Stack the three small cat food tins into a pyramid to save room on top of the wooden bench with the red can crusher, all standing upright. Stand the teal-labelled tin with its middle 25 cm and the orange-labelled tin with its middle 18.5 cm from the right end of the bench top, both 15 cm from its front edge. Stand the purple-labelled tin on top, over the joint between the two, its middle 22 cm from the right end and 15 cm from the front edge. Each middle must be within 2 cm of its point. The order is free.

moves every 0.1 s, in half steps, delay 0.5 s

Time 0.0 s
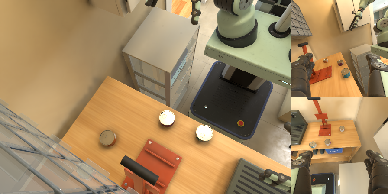C566 R509630388463573443420507560152t500408677i515590678m485590678e611575472 L579651271421507561560525576152t500592677i515409678m485409678e670585283

hold
R501502487t500504500i500497500m500497500
R500508466500498500500t500507500i500493500m500493500
R502516440500494500500t500510500i500490500m500490500
R502520420501488502500t500510500i500490500m500490500
R504524406503482500500t500509500i500490500m500490500
R505528401503478500500t500507500i500490500m500490500
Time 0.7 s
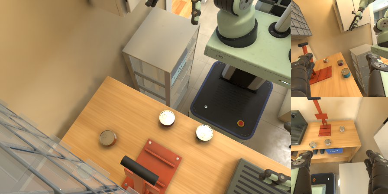C566 R509630388463573443420507560152t500408677i515590678m485590678e611575472 L579651271421507561560525576152t500592677i515409678m485409678e670585283

R507532399501474502500t500506499i500490499m500490499
R509534403501474502500t500506499i500490499m500490499
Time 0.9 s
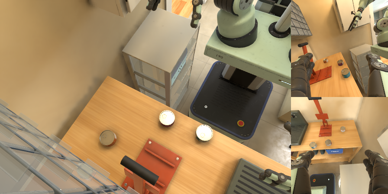C566 R509632381464573442419507559145t500416677i515583679m485583679e607572470 L579651271421507561560525576152t500592677i515409678m485409678e670585283

R515538404501474502500t500506500i500489500m500489500
R519542406501474502500t500507500i500495500m500495500
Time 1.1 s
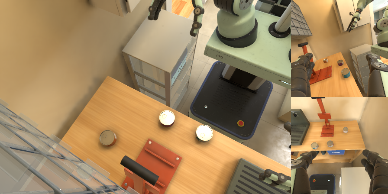C566 R509634374466574441417506555135t500421677i515578679m485578679e604569469 L579651271421507561560525576152t500592677i515409678m485409678e670585283

R522548411501472502500t500508500i500494500m500494500
R526554415501472502500t500509500
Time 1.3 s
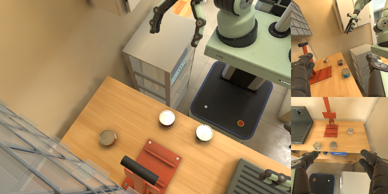C566 R510637363471575440413505548124t500425677i515572679m485572679e594564466 L579651271421507561560525576152t500592677i515409678m485409678e670585283

R531560419502474503500t500500501i500496500m500496500
R536564423502474503500t500511501i500488500m500488500
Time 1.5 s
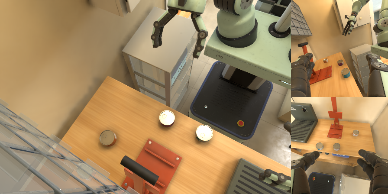C566 R511641353477575439409504540114t500429676i515565678m485565678e583560462 L579651271421507561560525576152t500592677i515409678m485409678e670585283

R542568431501474502500t500499499i500499500m500499500
R544572437501474502500t500503499i500502500m500502500
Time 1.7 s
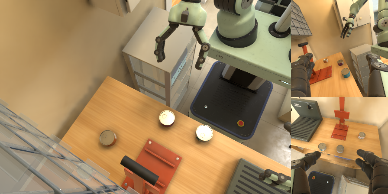C566 R513645344482576438405503531106t500433677i515561678m485561678e572556457 L579651271421507561560525576152t500592677i515409678m485409678e670585283

R544574442501474502500
R545574443501472502500
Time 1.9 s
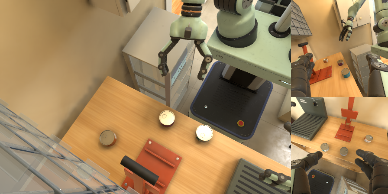C566 R517653333489577437402502520098t500438677i515558678m485558678e555553446 L579651271421507561560525576152t500592677i515409678m485409678e670585283

R545576443503474500500
R542576445503478500500
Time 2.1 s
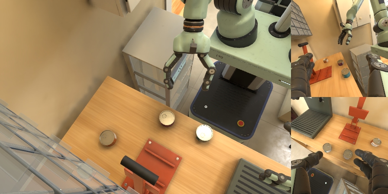C566 R521660325495578437401501510088t500442677i515552678m485552678e546553437 L579651271421507561560525576152t500592677i515409678m485409678e670585283

R536572450501484502500
R525566460
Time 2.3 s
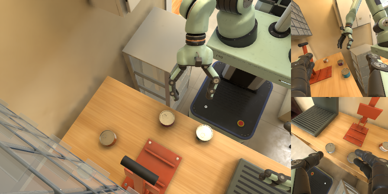C566 R524666321499578438400501503093t500440677i515556678m485556678e541554433 L579651271421507561560525576152t500592677i515409678m485409678e670585283

R516554471500496500500e459536436
R508542480
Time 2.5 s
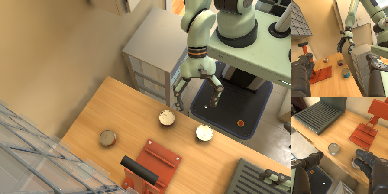C566 R530676314506579439400501492094t500441676i515557678m485557678e528557418 L579651271421507561560525576152t500592677i515409678m485409678e670585283

R501528487
R503512493498500501500
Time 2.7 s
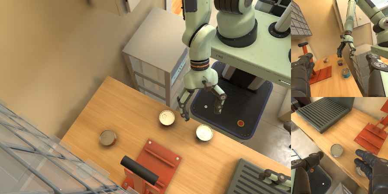C566 R533682310509580440401501486094t500441676i515557678m485557678e525559412 L579651271421507561560525576152t500592677i515409678m485409678e670585283

hold
hold
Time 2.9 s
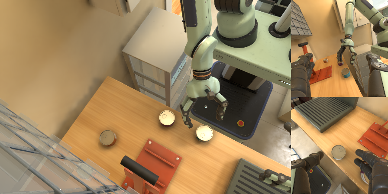C566 R536689306510580440401500484094t500441676i515557678m485557678e521562403 L579651271421507561560525576152t500592677i515409678m485409678e670585283

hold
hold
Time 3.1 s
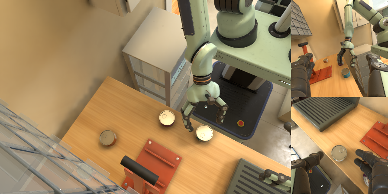C566 R536693304510580441401500483094t500441676i515557678m485557678e517566398 L579651271421507561560525576152t500592677i515409678m485409678e670585283

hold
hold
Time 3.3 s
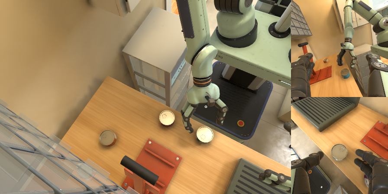C566 R537694303510580440401500483094t500441676i515557678m485557678e516567396 L579651271421507561560525576152t500592677i515409678m485409678e670585283

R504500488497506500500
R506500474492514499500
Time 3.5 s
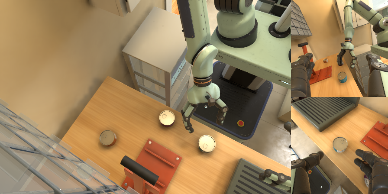C566 R537694303510580440401500483094t500441676i515557678m485557678e516567396 L579651271421507561560525576152t500592677i515409678m485409678e670585283

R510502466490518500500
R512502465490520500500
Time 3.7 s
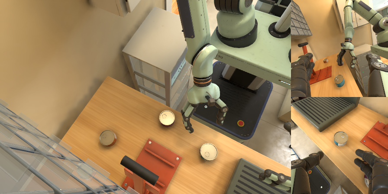C566 R537694303510580440401500483094t500441676i515557678m485557678e516567396 L579651271421507561560525576152t500592677i515409678m485409678e670585283

R511500467490518500500
R507500475493512500500
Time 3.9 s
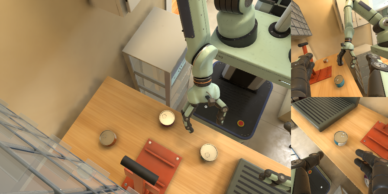C566 R537694302509579440401500485094t500441676i515557678m485557678e516567395 L579651271421507561560525576152t500592677i515409678m485409678e670585283

R504500488496506501500
hold
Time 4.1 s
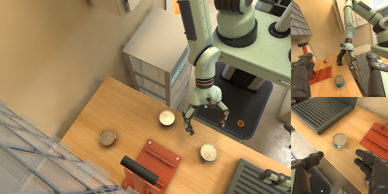C566 R537694300507577437401500490094t500441676i515557678m485557678e515568394 L579651271421507561560525576152t500592677i515409678m485409678e670585283

hold
hold
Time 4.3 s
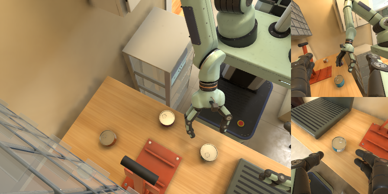C566 R539694296502575434400500497094t500441676i515557678m485557678e516569390 L579651271421507561560525576152t500592677i515409678m485409678e670585283

R505500479t500501500i500498500m500498500
R507504458499500498500i500499500m500499500
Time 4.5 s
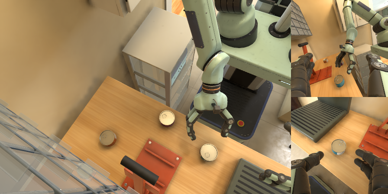C566 R539694293500574433400500500094t500441676i515557678m485557678e516570387 L579651271421507561560525576152t500592677i515409678m485409678e670585283

R506520447t500506500i500495500m500495500
R504538450t500501500i500498500m500498500
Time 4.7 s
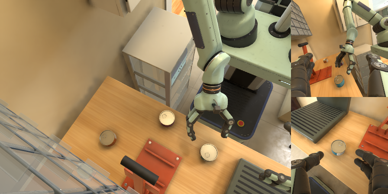C566 R539694293499574432400500501094t500441676i515557678m485557678e516570386 L579651271421507561560525576152t500592677i515409678m485409678e670585283

R502544462t500501500i500498500m500498500
R501544474t500500501
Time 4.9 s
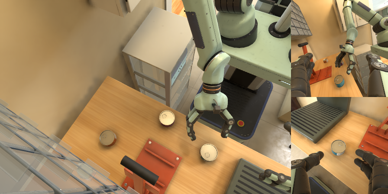C566 R539694293499573432400500501094t500441676i515557678m485557678e516570386 L579651271421507561560525576152t500592677i515409678m485409678e670585283

R498536484t500501500
R500526490
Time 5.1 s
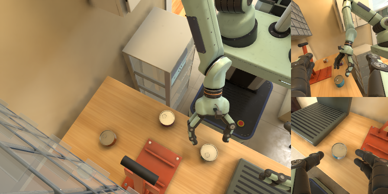C566 R540695286500573432400501501091t500443676i515556678m485556678e516573380 L579651271421507561560525576152t500592677i515409678m485409678e670585283

R501512494
hold
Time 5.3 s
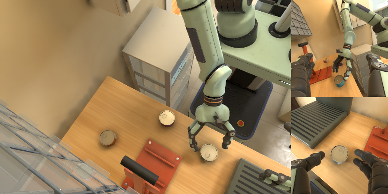C566 R540699283500573432400501501088t500444677i515554678m485554678e515575377 L579651271421507561560525576152t500592677i515409678m485409678e670585283

hold
hold
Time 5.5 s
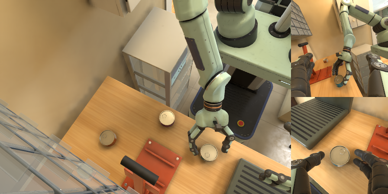C566 R540704280500573432400501501088t500444677i515554678m485554678e514579372 L579651271421507561560525576152t500592677i515409678m485409678e670585283

Rt500503500i500496500m500496500
Rt500505500i500495500m500495500
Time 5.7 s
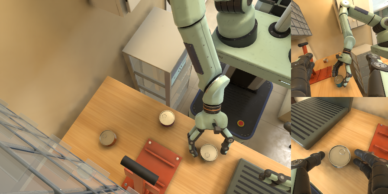C566 R540706279500573432400501501087t500445677i515554678m485554678e512582369 L579651271421507561560525576152t500592677i515409678m485409678e670585283

Rt500505500i500495500m500495500
Rt500505500i500495500m500495500
Rt500505500i500495500m500495500
Rt500505500i500495500m500495500
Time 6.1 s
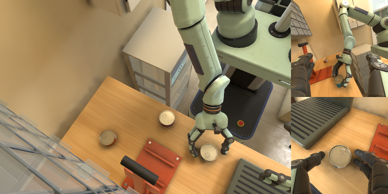C566 R540706279500573432400501501087t500445677i515554678m485554678e512582369 L579651271421507561560525576152t500592677i515409678m485409678e670585283

Rt500505500i500495500m500495500
Rt500505500i500495500m500495500
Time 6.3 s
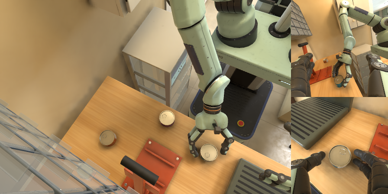C566 R540706279500573432400501501080t500448677i515551678m485551678e512582369 L579651271421507561560525576152t500592677i515409678m485409678e670585283

Rt500505500i500495500m500495500
Rt500505500i500495500m500495500
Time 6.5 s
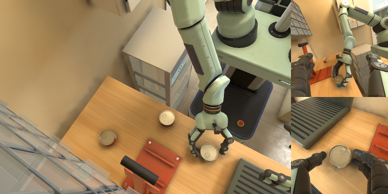C566 R540706279500573432400501501075t500451677i515548678m485548678e512582369 L579651271421507561560525576152t500592677i515409678m485409678e670585283

Rt500505500i500495500m500495500
Rt500502500i500499500m500499500
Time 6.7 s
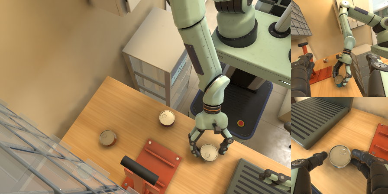C566 R540706279500573432400501501070t500453677i515546678m485546678e512582369 L579651271421507561560525576152t500592677i515409678m485409678e670585283

Rt500507498i500495499m500496499
R500500500t500511497i500492498m500492498
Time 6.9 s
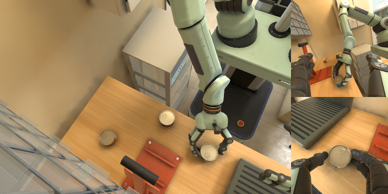C566 R540706279500573432400501501065t500456677i515543678m485543678e512582369 L579651271421507561560525576152t500592677i515409678m485409678e670585283

R496490501t500512497i500491498m500491498
R490470503t500512498i500490499m500490499
R475450510500504500500
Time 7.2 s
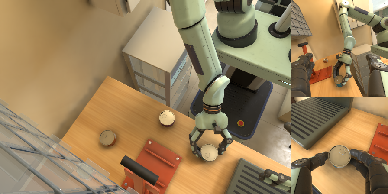C566 R540706279500573432400501501060t500458677i515541678m485541678e512582369 L579651271421507561560525576152t500592677i515409678m485409678e670585283

R458438520500512500500
R438444527500522500500i500490498
R420464532500532500500
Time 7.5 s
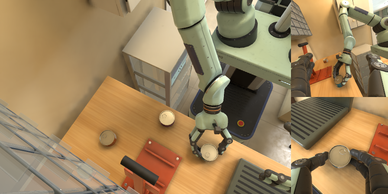C566 R540706279500573432400501501058t500460676i515541678m485540678e512582369 L579651271421507561560525576152t500592677i515409678m485409678e670585283

R411486537500536500500
R407496539501538502500
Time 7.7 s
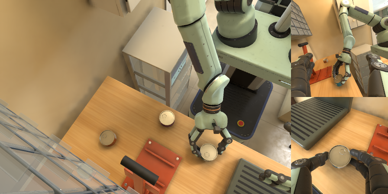C566 R539703279500573432400501501058t500460676i515540678m485540678e513580371 L579651271421507561560524576152t500592677i515409678m485409678e670585283

R406500537501540502500
R409500538501540502500
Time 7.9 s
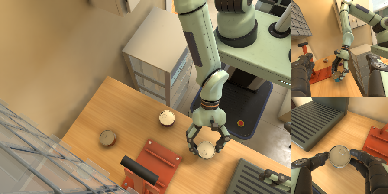C566 R535697281497573432400501505058t500460676i515540678m485540678e515575377 L579651271421507561560525576152t500592677i515409678m485409678e670585283

R406500537501538502500
R405498538501538502500
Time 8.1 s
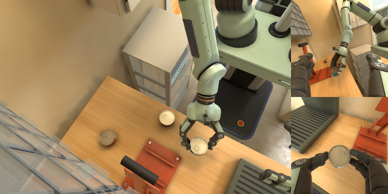C566 R527693285490573432401501516058t500460676i515540678m485540678e517571382 L579651271421507561560525576152t500592677i515409678m485409678e670585283

R405500538500538500500
R406500537500538500500
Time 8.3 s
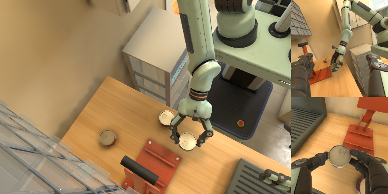C566 R515692290479573435405501532058t500460676i515540678m485540678e517569386 L579651271421507561560525576152t500592677i515409678m485409678e670585283

R408502536501538502500
R408502536501538502500
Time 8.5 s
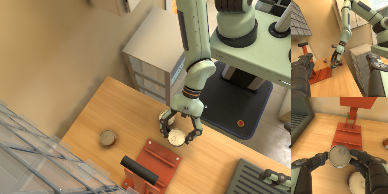C566 R505692294470573439411500545058t500460676i515540678m485540678e517569387 L579651271421507561560525576152t500592677i515409678m485409678e670585283

R414508534501534502500
R426518531501524502500
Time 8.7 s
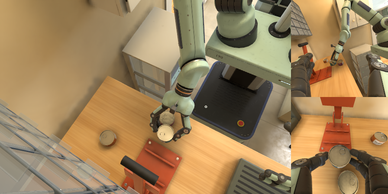C566 R497692297464573443416500554058t500460676i515540678m485540678e517568388 L579651271421507561560525576152t500592677i515409678m485409678e670585283

R441524525501514502500
R456524517
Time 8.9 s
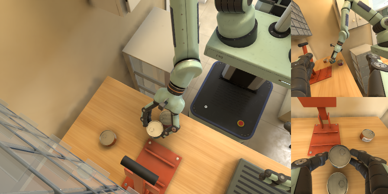C566 R484693302455573449426501567058t500460676i515540678m485540678e517569388 L579651271421507561560525576152t500592677i515409678m485409678e670585283

R475520510498504501500
hold
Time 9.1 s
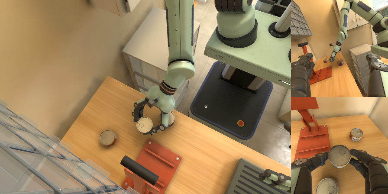C566 R477693305450573454433501575058t500460676i515540678m485540678e517569388 L579651271421507561560525576152t500592677i515409678m485409678e670585283

R498500501500500500500
R500498500
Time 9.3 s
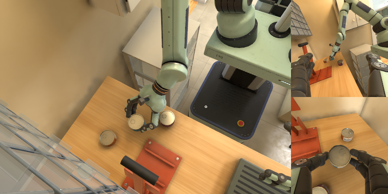C566 R469695309446574460441500581058t500460676i515540678m485540678e515570387 L579651271421507561560525576152t500592677i515409678m485409678e670585283

hold
R500502500
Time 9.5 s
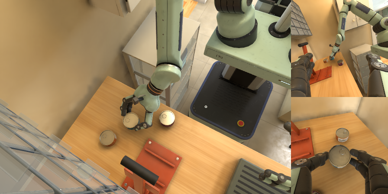C566 R463698311444573461443500582058t500460676i515540678m485540678e512573386 L579651271421507561560525576152t500592677i515409678m485409678e670585283

R502514499
R504526499e482520488
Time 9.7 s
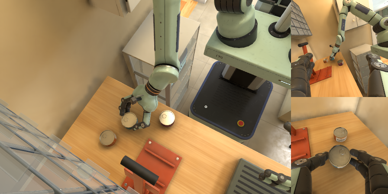C566 R462699311444573461444500583058t500460676i515540678m485540678e512573386 L579651271421507561560525576152t500592677i515409678m485409678e670585283

R504530499
R502526499
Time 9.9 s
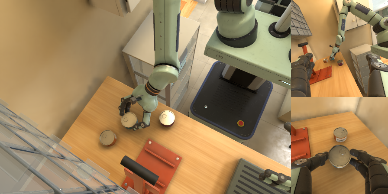C566 R462698311444573461443500582058t500460676i515540678m485540678e512573386 L579651271421507561560525576152t500592677i515409678m485409678e670585283

R502520499
R500514500
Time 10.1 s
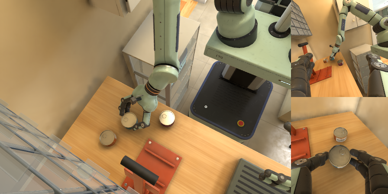C566 R462699311444573461443500582058t500460676i515540678m485540678e512573386 L579651271421507561560525576152t500592677i515409678m485409678e670585283

hold
hold
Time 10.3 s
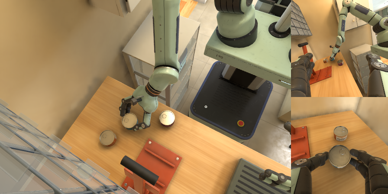C566 R463702311444573462443500582058t500460676i515540678m485540678e509576384 L579651271421507561560525576152t500592677i515409678m485409678e670585283

hold
hold
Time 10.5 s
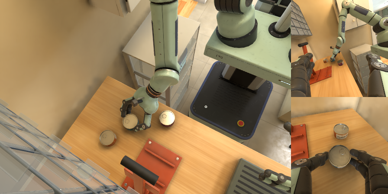C566 R463705311444573462443500582058t500460676i515540678m485540678e508578383 L579651271421507561560525576152t500592677i515409678m485409678e670585283

Rt500506499i500495499m500495499
Rt500499500i500499500m500499500
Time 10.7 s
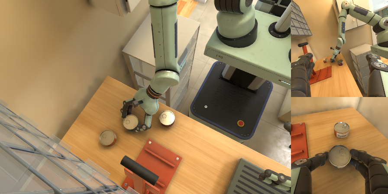C566 R463706311444573461443500582058t500460676i515540678m485540678e507578382 L579651271421507561560525576152t500592677i515409678m485409678e670585283

Ri500501500m500501500
hold
Rt500499500i500501500m500501500
Ri500502500m500502500
R500502500t500495500i500505500m500506500
Rt500491500i500508500m500508500
Rt500493500i500506500
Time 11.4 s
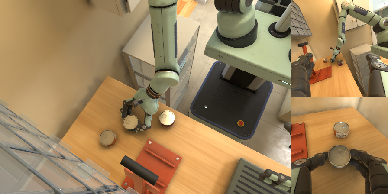C566 R463706311444573461443500582062t500457677i515541678m485541678e507578382 L579651271421507561560525576152t500592677i515409678m485409678e670585283

hold
hold
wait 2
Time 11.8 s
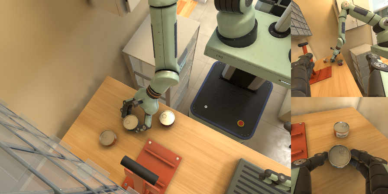C566 R463706311444573461443500582064t500456677i515543678m485543678e507578382 L579651271421507561560525576152t500592677i515409678m485409678e670585283

hold
R508480504t500497500i500504500m500504500
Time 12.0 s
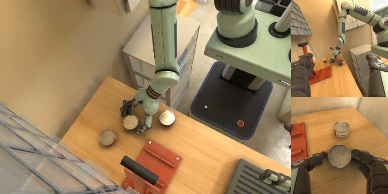C566 R463706311444573461443500582075t500450677i515548678m485548678e507579382 L579651271421507561560525576152t500592677i515409678m485409678e670585283

R514460510t500493500i500507500m500507500
R516440508500504500500t500492500i500508500m500508500
R507434503500508500500i500506500
R479452481500518503500
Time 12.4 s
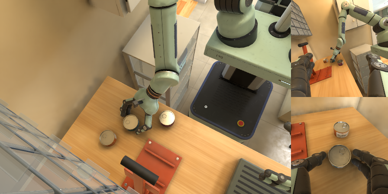C566 R463706311444573461443500582077t500449677i515548678m485549678e507579382 L579651271421507561560525576152t500592677i515409678m485409678e670585283

R451478459498528504500
R437498446500532503500
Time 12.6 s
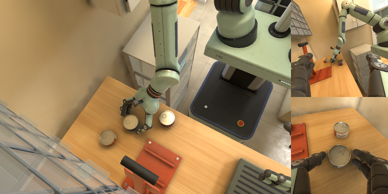C566 R464702312444573461443500582083t500447677i515552678m485552678e509575385 L579651271421507561560524576152t500592677i515409678m485409678e670585282

R437504446501532504500
R444504452499528506500e495540437
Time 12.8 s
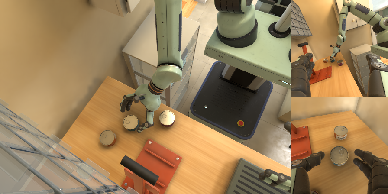C566 R465697312443573462445500583091t500443677i515555678m485556678e511573386 L579651271421507561560525576152t500592677i515409678m485409678e670585282

R451504459498522504500
R459504470500514503500
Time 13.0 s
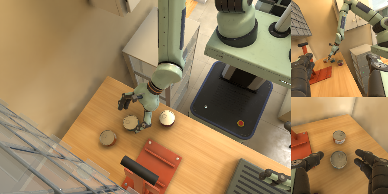C566 R462693310440572466451500587093t500441677i515557678m485557678e515571386 L579651271421507561560525576152t500592677i515409678m485409678e670585282

R471502476500506503500
R485500486
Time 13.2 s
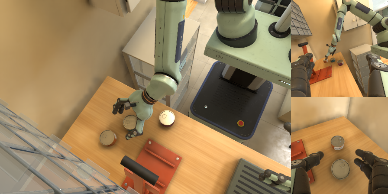C566 R455693304436572473462500592094t500441677i515557678m485557678e515573379 L579651271421507561560524576152t500592677i515409678m485409678e670585283

hold
hold
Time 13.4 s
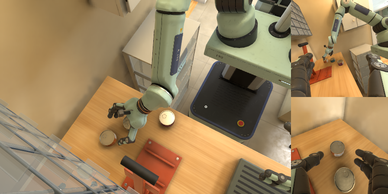C566 R449693300432571479471500596094t500441677i515557678m485557678e515578372 L579651271421507561560525576152t500592677i515409678m485409678e670585283

hold
hold
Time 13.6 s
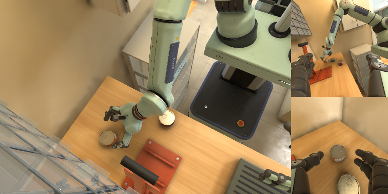C566 R445694297431570482475500597094t500441677i515557678m485557678e514581369 L579651271421507561560525576152t500592677i515409678m485409678e670585283

R490518497t500504500i500497500m500497500
R482536496499500498500t500506500i500495500m500495500
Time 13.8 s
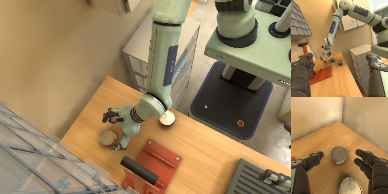C566 R444694296431570482475500597094t500441677i515557678m485557678e514582367 L579651271421507561560525576152t500592677i515409678m485409678e670585283

R477548495t500505500
R478546493500500500500t500501500i500499500m500499500
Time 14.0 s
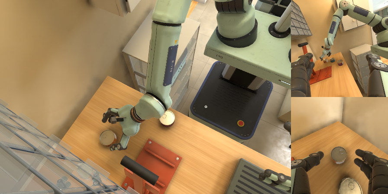C566 R444694296431570482475500597094t500441677i515557678m485557678e514582367 L579651271421507561560525576152t500592677i515409678m485409678e670585283

R485536496t500505500i500496500m500496500
R489526498t500501500i500499500m500499500
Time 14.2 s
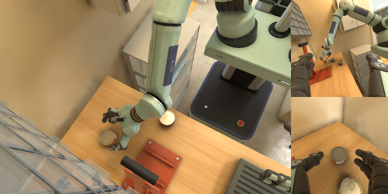C566 R444694295431570482475500597094t500441677i515557678m485557678e514582367 L579651271421507561560525576152t500592677i515409678m485409678e670585283

R493512500t500505500i500495500m500496500
R497506500t500499500i500500499m500500499
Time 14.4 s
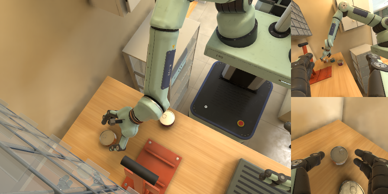C566 R442699295431570482475500597087t500445677i515554678m485554678e512585365 L579651271421507561560525576152t500592677i515409678m485409678e670585283

Ri500501500m500500499
Ri500502500m500501500
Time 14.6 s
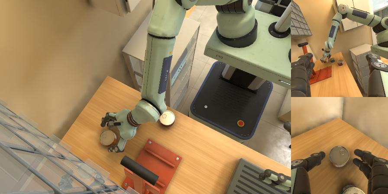C566 R439703294431570482475500597085t500446677i515553678m485553678e511589363 L579651271421507561560525576152t500592677i515409678m485409678e670585283

hold
Rt500504500i500496500m500496500
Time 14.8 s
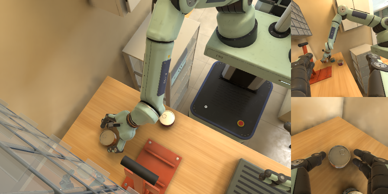C566 R438706294431570482475500597081t500448677i515552678m485552678e510591362 L579651271421507561560525576152t500592677i515409678m485409678e670585283

Rt500505500i500495500m500495500
Rt500505500i500495500m500495500
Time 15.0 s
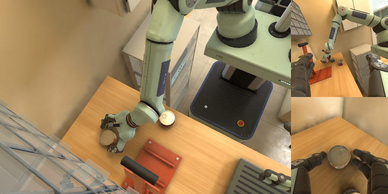C566 R438706294431570482475500597081t500448677i515551678m485551677e509591361 L579651271421507561560525576152t500592677i515409678m485409678e670585283

Rt500505500i500495500m500495500
Rt500505500i500495500m500495500
Rt500505500i500495500m500495500
Rt500505500i500495500m500495500
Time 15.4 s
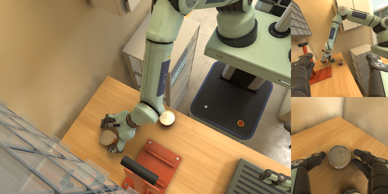C566 R438706294431570482475500597078t500449677i515550678m485550678e509591361 L579651271421507561560525576152t500592677i515409678m485409678e670585283

Rt500505500i500495500m500495500
Rt500501500i500495500m500495500
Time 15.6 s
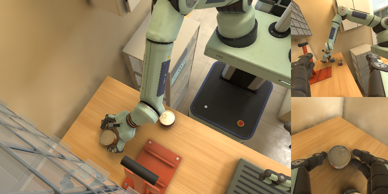C566 R438706294431570482475500597073t500452677i515547678m485547678e509591361 L579651271421507561560525576152t500592677i515409678m485409678e670585283

Ri500499500m500500501
Rt500505499i500497500m500497500
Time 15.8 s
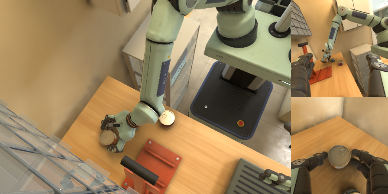C566 R438706294431570482475500597066t500455677i515544678m485544678e509591361 L579651271421507561560525576152t500592677i515409678m485409678e670585283

Rt500511498i500494499m500494499
Rt500514497i500491498m500491498
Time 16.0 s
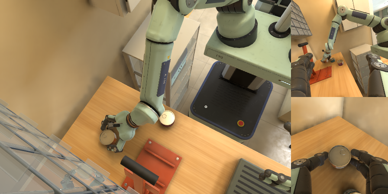C566 R438706294431570482475500597061t500458677i515542678m485541678e509591361 L579651271421507561560525576152t500592677i515409678m485409678e670585283

hold
R502488503i500490498m500490498
R505470511500502500500
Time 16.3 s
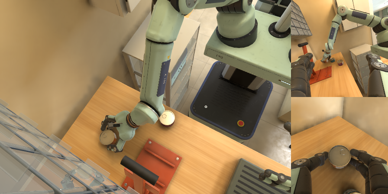C566 R438706294431570482475500597061t500457677i515541678m485540678e509591361 L579651271421507561560525576152t500592677i515409678m485409678e670585283

R508450521500510500500
R512440531500524500500t500513498
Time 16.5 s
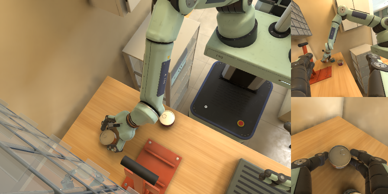C566 R438706294431570482475500597058t500459676i515541678m485539678e509591361 L579651271421507561560525576152t500592677i515409678m485409678e670585283

R518446543500534500500
R525464556500538500500
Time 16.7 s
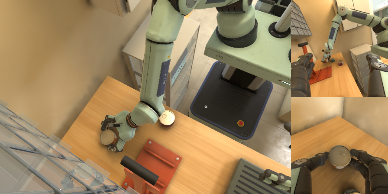C566 R438706294431570482475500597058t500460676i515540678m485539678e509591361 L579651271421507561560525576152t500592677i515409678m485409678e670585283

R526484567502540499500
R525498570502540499500
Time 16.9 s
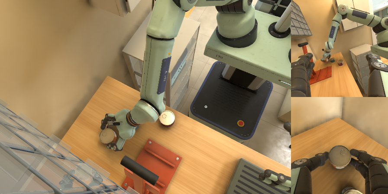C566 R439701296430570484478500597058t500459676i515540678m485539678e511587364 L579651271421507561560525576152t500592677i515409678m485409678e670585283

R524506561503532500500
R519508550501518502500
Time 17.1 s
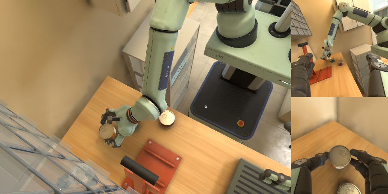C566 R440696299429570489486501599058t500460676i515540678m485539678e513585365 L579651271421507561560525576152t500592677i515409678m485409678e670585283

R513508535500508500500
R506504518502504499500
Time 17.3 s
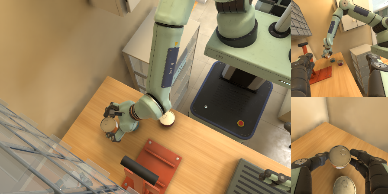C566 R443693308429570501503501600058t500460677i515540678m485539678e517581365 L579651271421507561560525576152t500592677i515409678m485409678e670585283

hold
hold
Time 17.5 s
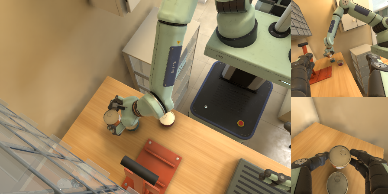C566 R446693315430570510515501599058t500460677i515540678m485539678e518580365 L579651271421507561560525576152t500592677i515409678m485409678e670585283

hold
R500516500
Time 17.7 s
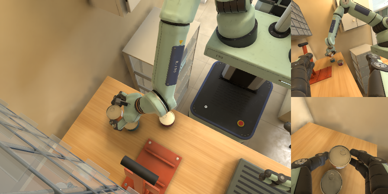C566 R448694319430570512518501598058t500460677i515540678m485539678e519579366 L579651271421507561560525576152t500592677i515409678m485409678e670585283

R499532498e490520485
R499540498e487524482
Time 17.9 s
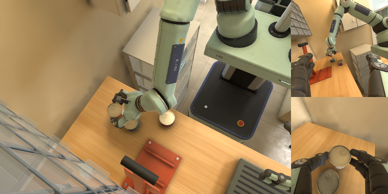C566 R448694319430570513518500598058t500460677i515540678m485539678e519579366 L579651271421507561560525576152t500592677i515409678m485409678e670585283

R500536500
R501530502
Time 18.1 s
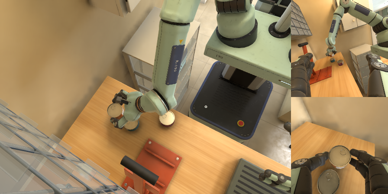C566 R448694319430570513518500598058t500460677i515540678m485539678e519579365 L579651271421507561560525576152t500592677i515409678m485409678e670585283

R500526500
R500520500
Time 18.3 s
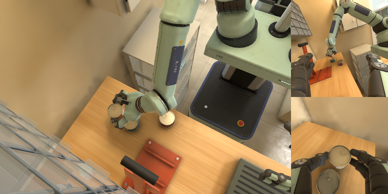C566 R448696319430570513519500598058t500460677i515540678m485539678e519580365 L579651271421507561560525576152t500592677i515409678m485409678e670585283

R500514500
hold
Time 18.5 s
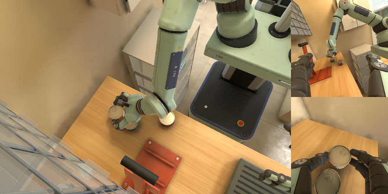C566 R448701319430570513519500598058t500460677i515540678m485539678e517583363 L579651271421507561560525576152t500592677i515409678m485409678e670585283

hold
Rt500509498i500493499m500493499
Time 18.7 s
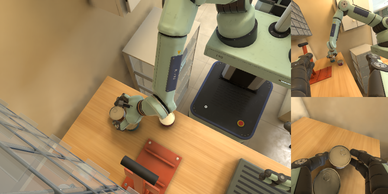C566 R448704319430570513519500598058t500460677i515540678m485539678e517585361 L579651271421507561560525576152t500592677i515409678m485409678e670585283

Rt500503500i500497500m500498500
Rt500499500i500501500m500501500
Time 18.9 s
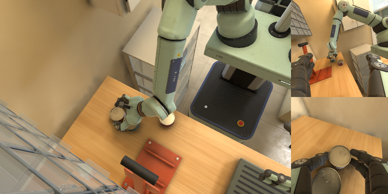C566 R448706319430570513518500598058t500460677i515540678m485539678e517586360 L579651271421507561560525576152t500592677i515409678m485409678e670585283

hold
Rt500499500i500501500m500501500
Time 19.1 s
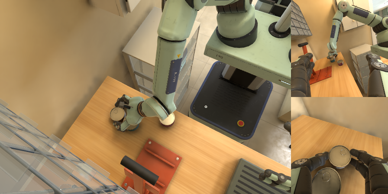C566 R448706319430570513518500598058t500460677i515540678m485539678e517586359 L579651271421507561560525576152t500592677i515409678m485409678e670585283

Ri500501500m500501500
Rt500497500i500503500m500503500
Rt500493500i500507500m500507500
Rt500492500i500507500m500507500
Ri500504500
Rt500498500
hold
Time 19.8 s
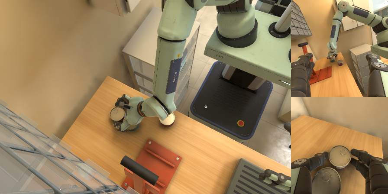C566 R448706319430570513518500598062t500457677i515542678m485541678e517586360 L579651271421507561560525576152t500592677i515409678m485409678e670585283

Rm500501500
hold
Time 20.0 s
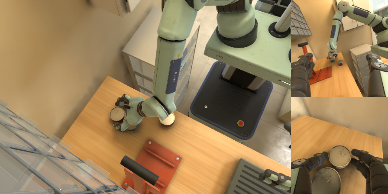C566 R448706319430570513518500598070t500453677i515546678m485545678e517586360 L579651271421507561560525576152t500592677i515409678m485409678e670585283

hold
R510478497t500497500i500504500m500504500
R522456497t500493500i500507500m500507500
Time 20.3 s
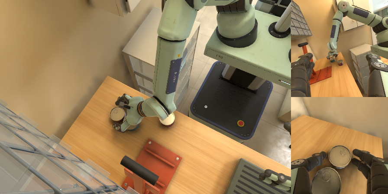C566 R448706319430570513518500598077t500450677i515549678m485548678e517586360 L579651271421507561560525576152t500592677i515409678m485409678e670585283

R543436494500496500500t500492500i500508500m500508500
R558436495500490500500i500506500
R574456497500478500500
R583482500500468497500
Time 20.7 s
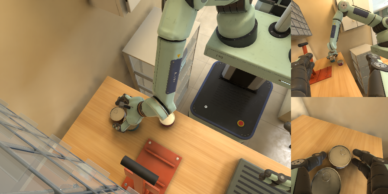C566 R448706319430570513518500598077t500450677i515549678m485549678e517586360 L579651271421507561560525576152t500592677i515409678m485409678e670585283

R589498501500464497500
R589502501500462497500
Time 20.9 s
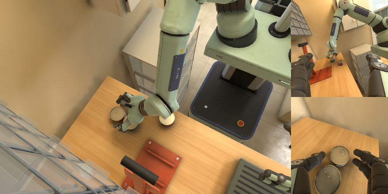C566 R451700318430570513518500598085t500445677i515553678m485553678e518583361 L579651271421507561560525576152t500592677i515409678m485409678e670585282

R587502502500462497500e510476532
R587502502502462496500e508478531
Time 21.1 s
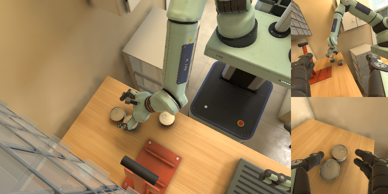C566 R460693318429570507510500600093t500442677i515557678m485557678e523575367 L579651271421507561560525576152t500592677i515409678m485409678e670585282

R587504502502464496500e510482527
R586504500500464497500
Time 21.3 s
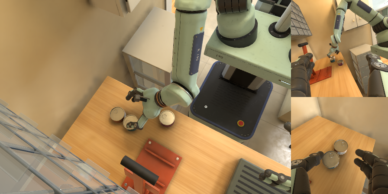C566 R467692317430571500500500600093t500441677i515557678m485557678e525573369 L579651271421507561560525576152t500592677i515409678m485409678e670585282

R582504501500466497500
R574502501500472497500
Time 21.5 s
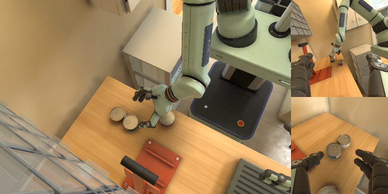C566 R478693317431571488483500598093t500441677i515557678m485557678e528568374 L579651271421507561560525576152t500592677i515409678m485409678e670585282

R560502499500484497500
R545502498
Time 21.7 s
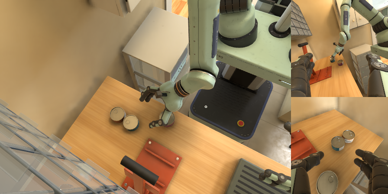C566 R485693317433572481472500596093t500441677i515557678m485557678e528567376 L579651271421507561561525576152t500592677i515409678m485409678e670585282

R524502500
hold
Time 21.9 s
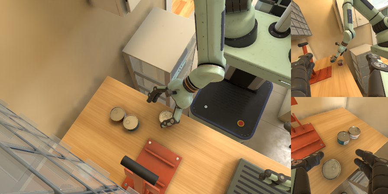C566 R496693317438573471458500591093t500441677i515557678m485557678e530565379 L579651271421507561560525576152t500592677i515409678m485409678e670585283

R500500500
hold
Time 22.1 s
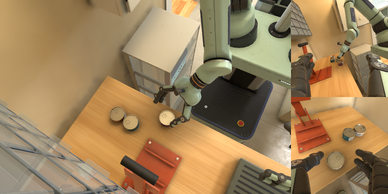C566 R502694317440573467452500588093t500441677i515557678m485557678e531565380 L579651271421507561560525576152t500592677i515409678m485409678e670585283

hold
hold
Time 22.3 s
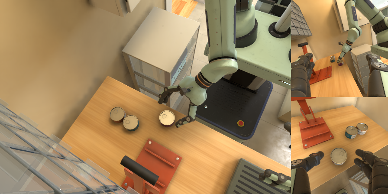C566 R506694317441573467451500587093t500441677i515557678m485557678e532564379 L579651271421507561560525576152t500592677i515409678m485409678e670585283

R494518499500498500500t500502500i500498500m500498500
R489538495t500505500i500495500m500495500
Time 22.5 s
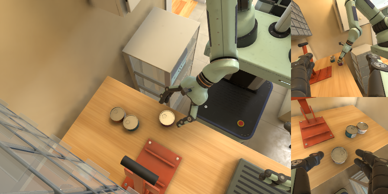C566 R506694317441573467451500587093t500441677i515557678m485557678e533564378 L579651271421507561560525576152t500592677i515409678m485409678e670585283

R485548493
R484546492i500496500m500496500
R488536494t500502500
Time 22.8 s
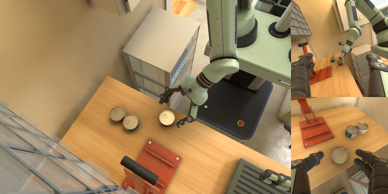C566 R506694317441574467451500587093t500441677i515557678m485557678e533564378 L579651271421507561560525576152t500592677i515409678m485409678e670585283

R489526495t500506500i500495500m500495500
Rt500501500i500499500m500499500
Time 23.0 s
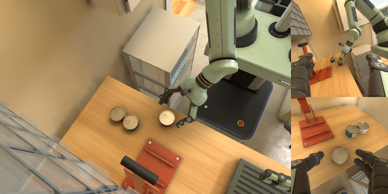C566 R506696317441574467451500587092t500442677i515557678m485556678e532565377 L579651271421507561560525576152t500592677i515409678m485409678e670585283

R497504500
Rm500502500
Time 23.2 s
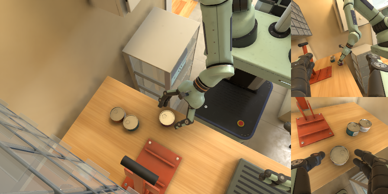C566 R504701315441574467451500587085t500446677i515553678m485553678e531568373 L579651271421507561560525576152t500592677i515409678m485409678e670585283

R501500502
hold
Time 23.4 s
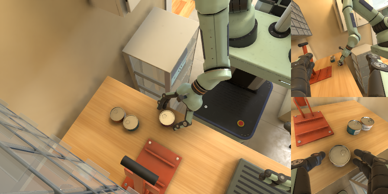C566 R503705315441574467451500587083t500447677i515552678m485552678e529571369 L579651271421507561560525576152t500592677i515409678m485409678e670585283

Rt500503500i500496500m500496500
Rt500505500i500495500m500495500
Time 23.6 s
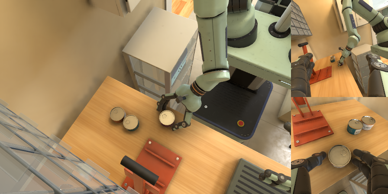C566 R502706315441573467451500587080t500448677i515551678m485550678e528572367 L579651271421507561560525576152t500592677i515409678m485409678e670585283

Ri500495500m500495500
Rt500505500i500495500m500495500
Rt500505500i500495500m500495500
Rt500505500i500495500m500495500
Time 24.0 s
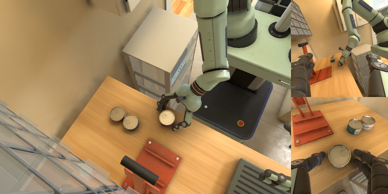C566 R503706315441573467451500587081t500448677i515551678m485551678e528572367 L579651271421507561560525576152t500592677i515409678m485409678e670585283

Rt500505500i500495500m500495500
Rt500505500i500495500m500495500
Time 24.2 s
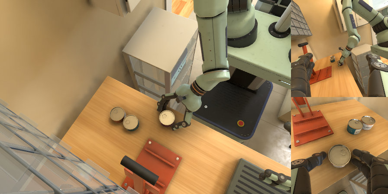C566 R503706315441573467451500587073t500451677i515547678m485547678e528572367 L579651271421507561560525576152t500592677i515409678m485409678e670585283

Rt500505500i500495500m500495500
Rt500500499i500499500m500495500
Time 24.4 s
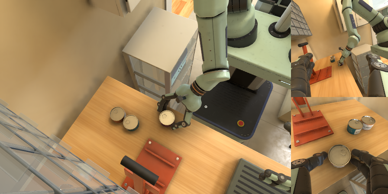C566 R503706315441573467451500587069t500453677i515545678m485545678e528572367 L579651271421507561560525576152t500592677i515409678m485409678e670585283

Rt500502500m500499500
Rt500507499i500495499m500497499
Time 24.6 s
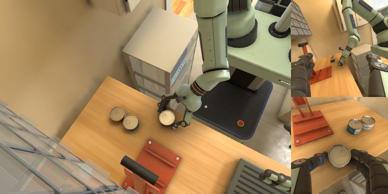C566 R503706315441573467451500587062t500457677i515541678m485542678e528572367 L579651271421507561560525576152t500592677i515409678m485409678e670585283

Rt500512498i500492499m500494499
Rt500514497i500490498m500491498
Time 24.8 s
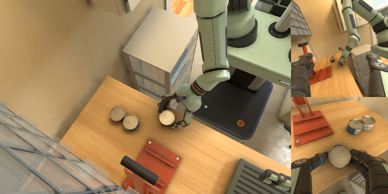C566 R503706315441573467451500587059t500458677i515540678m485539678e528572367 L579651271421507561560525576152t500592677i515409678m485409678e670585283

R497490500
R492474499i500489498m500490498
R481452501500498500500
R470434502
R451434503500496500500
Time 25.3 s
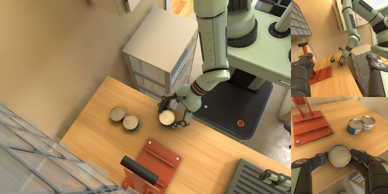C566 R503706315441574467451500587057t500460677i515540678m485539678e528572367 L579651271421507561560525576152t500592677i515409678m485409678e670585283

R428450499500494500500
R408470502500494500500
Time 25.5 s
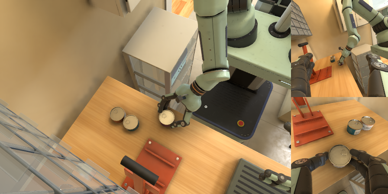C566 R502705315441574467451500587056t500460677i515540678m485538678e528572368 L579651271421507561560525576152t500592677i515409678m485409678e670585283

R399486503499496498500
R399496503500496500500
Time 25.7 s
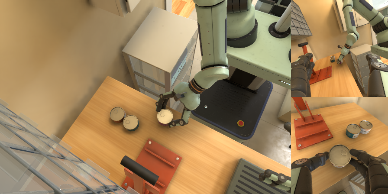C566 R500699315441574466450500587056t500460677i515540678m485538678e529569373 L579651271421507561560525576152t500592677i515409678m485409678e670585283

R402500503500494500500
R411500502500494500500
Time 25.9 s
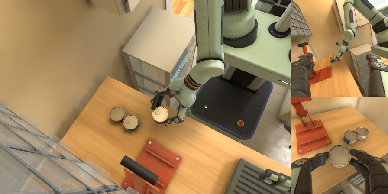C566 R492692315442574465448500585056t500460677i515539678m485538678e527564384 L579651271421507561560525576152t500592677i515409678m485409678e670585283

R421500502
R438502502498498501500
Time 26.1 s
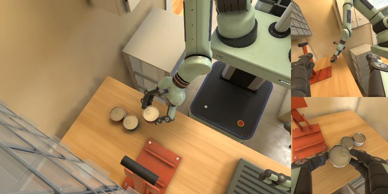C566 R484690315443574464447500585056t500460677i515539678m485538678e526564387 L579651271421507561560525576152t500592677i515409678m485409678e670585283

R452504502
R470502502
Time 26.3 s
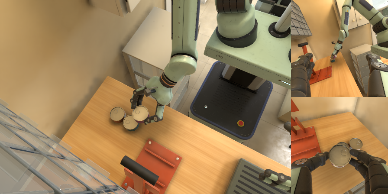C566 R473690315443574463446500584056t500460677i515539678m485538678e523565389 L579651271421507561560525576152t500592677i515409678m485409678e670585283

R487500499
R497498500500500500500
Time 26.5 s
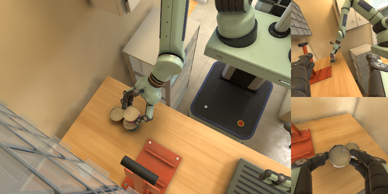C566 R464690315444574463444500583056t500460677i515539678m485538678e519566391 L579651271421507561560525576152t500592677i515409678m485409678e670585283

hold
hold
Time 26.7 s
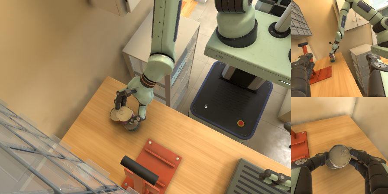C566 R457691316444574462444500583056t500460677i515539678m485538678e516568391 L579651271421507561560525576152t500592677i515409678m485409678e670585283

R501510502
R501520502
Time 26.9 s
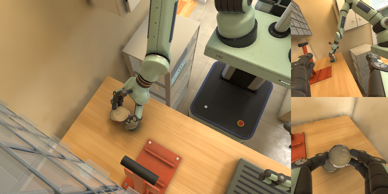C566 R455691316444574462443500583056t500460677i515539678m485538678e516568391 L579651271421507561560525576152t500592677i515409678m485409678e670585283

R500524500
R502520499
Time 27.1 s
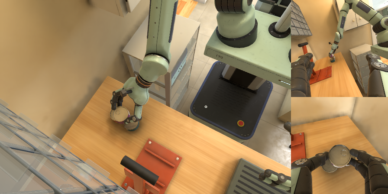C566 R455691315445574462443500582056t500460677i515539678m485538678e516568391 L579651271421507561560525576152t500592677i515409678m485409678e670585283

R502514499
R501508502
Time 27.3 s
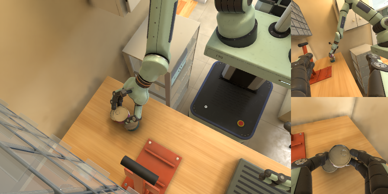C566 R455692316445574462444500583056t500460677i515539678m485538678e515569391 L579651271421507561560525576152t500592677i515409678m485409678e670585283

R500504500
hold
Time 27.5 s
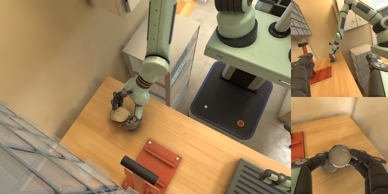C566 R455694316444574462444500583056t500460677i515539678m485538678e515570390 L579651271421507561560525576152t500592677i515409678m485409678e670585283

R500500500
hold
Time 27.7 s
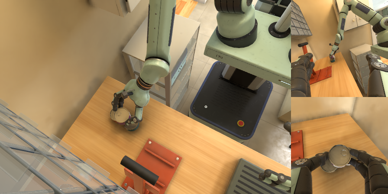C566 R455696316445574462444500583056t500460677i515539678m485538678e513571389 L579651271421507561560525576152t500592677i515409678m485409678e670585283

hold
Rt500506499i500494499m500495499
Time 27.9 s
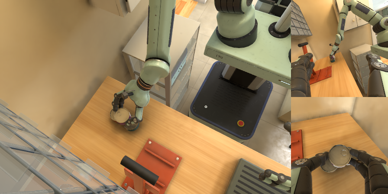C566 R455696316444574462444500583056t500460677i515539678m485538678e513571389 L579651271421507561560525576152t500592677i515409678m485409678e670585283

Rt500501500i500499500m500500501
Rt500499500i500501500m500501500
hold
Rt500499500i500501500m500501500
Rt500499500i500501500m500501500
Rt500495500i500505500m500506500
Rt500491500i500508500m500509500
hold
Rt500496500
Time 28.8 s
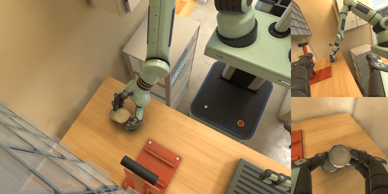C566 R455697316444574462443500582060t500458677i515541678m485540678e513572389 L579651271421507561560525576152t500592677i515409678m485409678e670585283

hold
hold
hold
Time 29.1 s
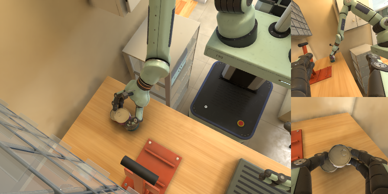C566 R455697316444574462443500582069t500454677i515545678m485544678e512572388 L579651271421507561560525576152t500592677i515409678m485409678e670585283

hold
R509480506t500497500i500503500m500504500
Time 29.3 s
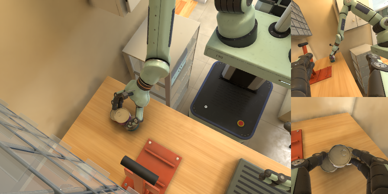C566 R455697316444574462443500582076t500450677i515548678m485548678e512572388 L579651271421507561560525576152t500592677i515409678m485409678e670585283

R516456513t500493500i500507500m500507500
R524434517t500490500i500510500m500510500
R529426521t500489500i500511500m500511500
R532422521t500489500i500512500m500512500
R533422523
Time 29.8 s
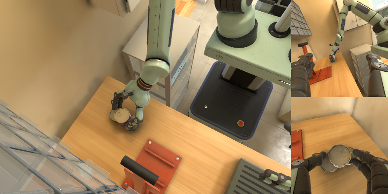C566 R455696316445574462443500583077t500449677i515549678m485549678e513571389 L579651271421507561560525576152t500592677i515409678m485409678e670585283

R533426523
R531436522
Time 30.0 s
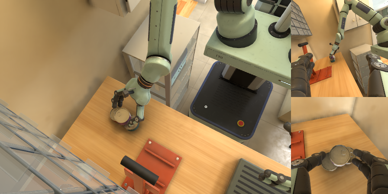C566 R458691317444574462443500582086t500445677i515553678m485553678e518566394 L579651271421507561560525576152t500592677i515409678m485409678e670585283

R524448517
R518462512
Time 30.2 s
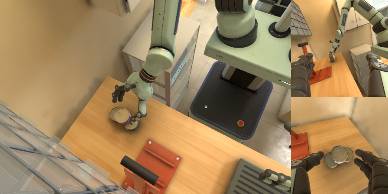C566 R460685319444574461443500582096t500440677i515558678m485558678e520564397 L579651271421507561560525576152t500592677i515409678m485409678e670585283

R509480506
hold
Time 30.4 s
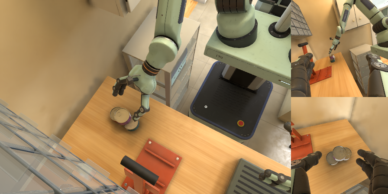C566 R464674322444574461443500582110t500433677i515566678m485566678e528558407 L579651271421507561560525576152t500592677i515409678m485409678e670586282

hold
hold
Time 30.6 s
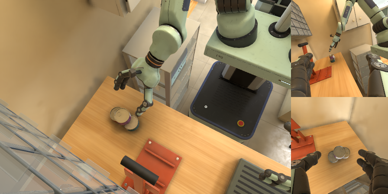C566 R467669323444574461443501582111t500433677i515566678m485566678e529557411 L579651271421507561560525576152t500592677i515409678m485409678e670586282

hold
hold
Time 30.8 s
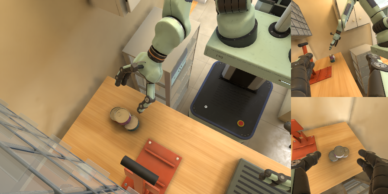C566 R469664325444574461443500582111t500433677i515566678m485566678e531556416 L579651271421507561560525576152t500592677i515409678m485409678e670585283

hold
hold
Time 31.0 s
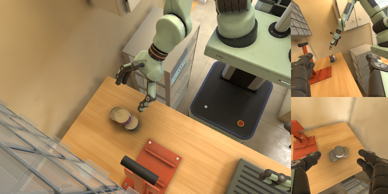C566 R469664325444574462443500582111t500433677i515566678m485566678e531556416 L579651271421507561560525576152t500592677i515409678m485409678e670585283

hold
hold
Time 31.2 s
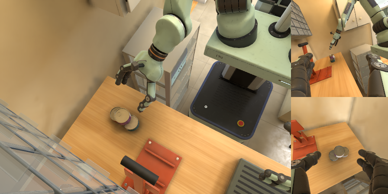C566 R469664325445574462443500582111t500433677i515566678m485566678e531556416 L579651271421507561560525576152t500592677i515409678m485409678e670585283

hold
hold
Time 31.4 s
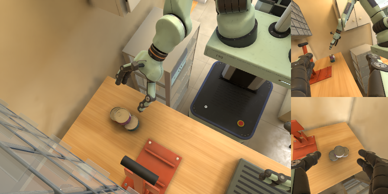C566 R469664325444574462443500582111t500433677i515566678m485566678e531556416 L579651271421507561560525576152t500592677i515409678m485409678e670585283

hold
hold
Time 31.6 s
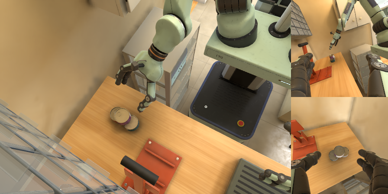C566 R469664325444574462443500582111t500433677i515566678m485566678e531556416 L579651271421507561560525576152t500592677i515409678m485409678e670585283

hold
hold
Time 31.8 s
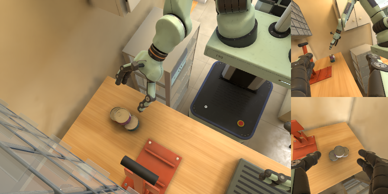C566 R469664325444574462443500582111t500433677i515566678m485566678e531556416 L579651271421507561560525576152t500592677i515409678m485409678e670585283

done
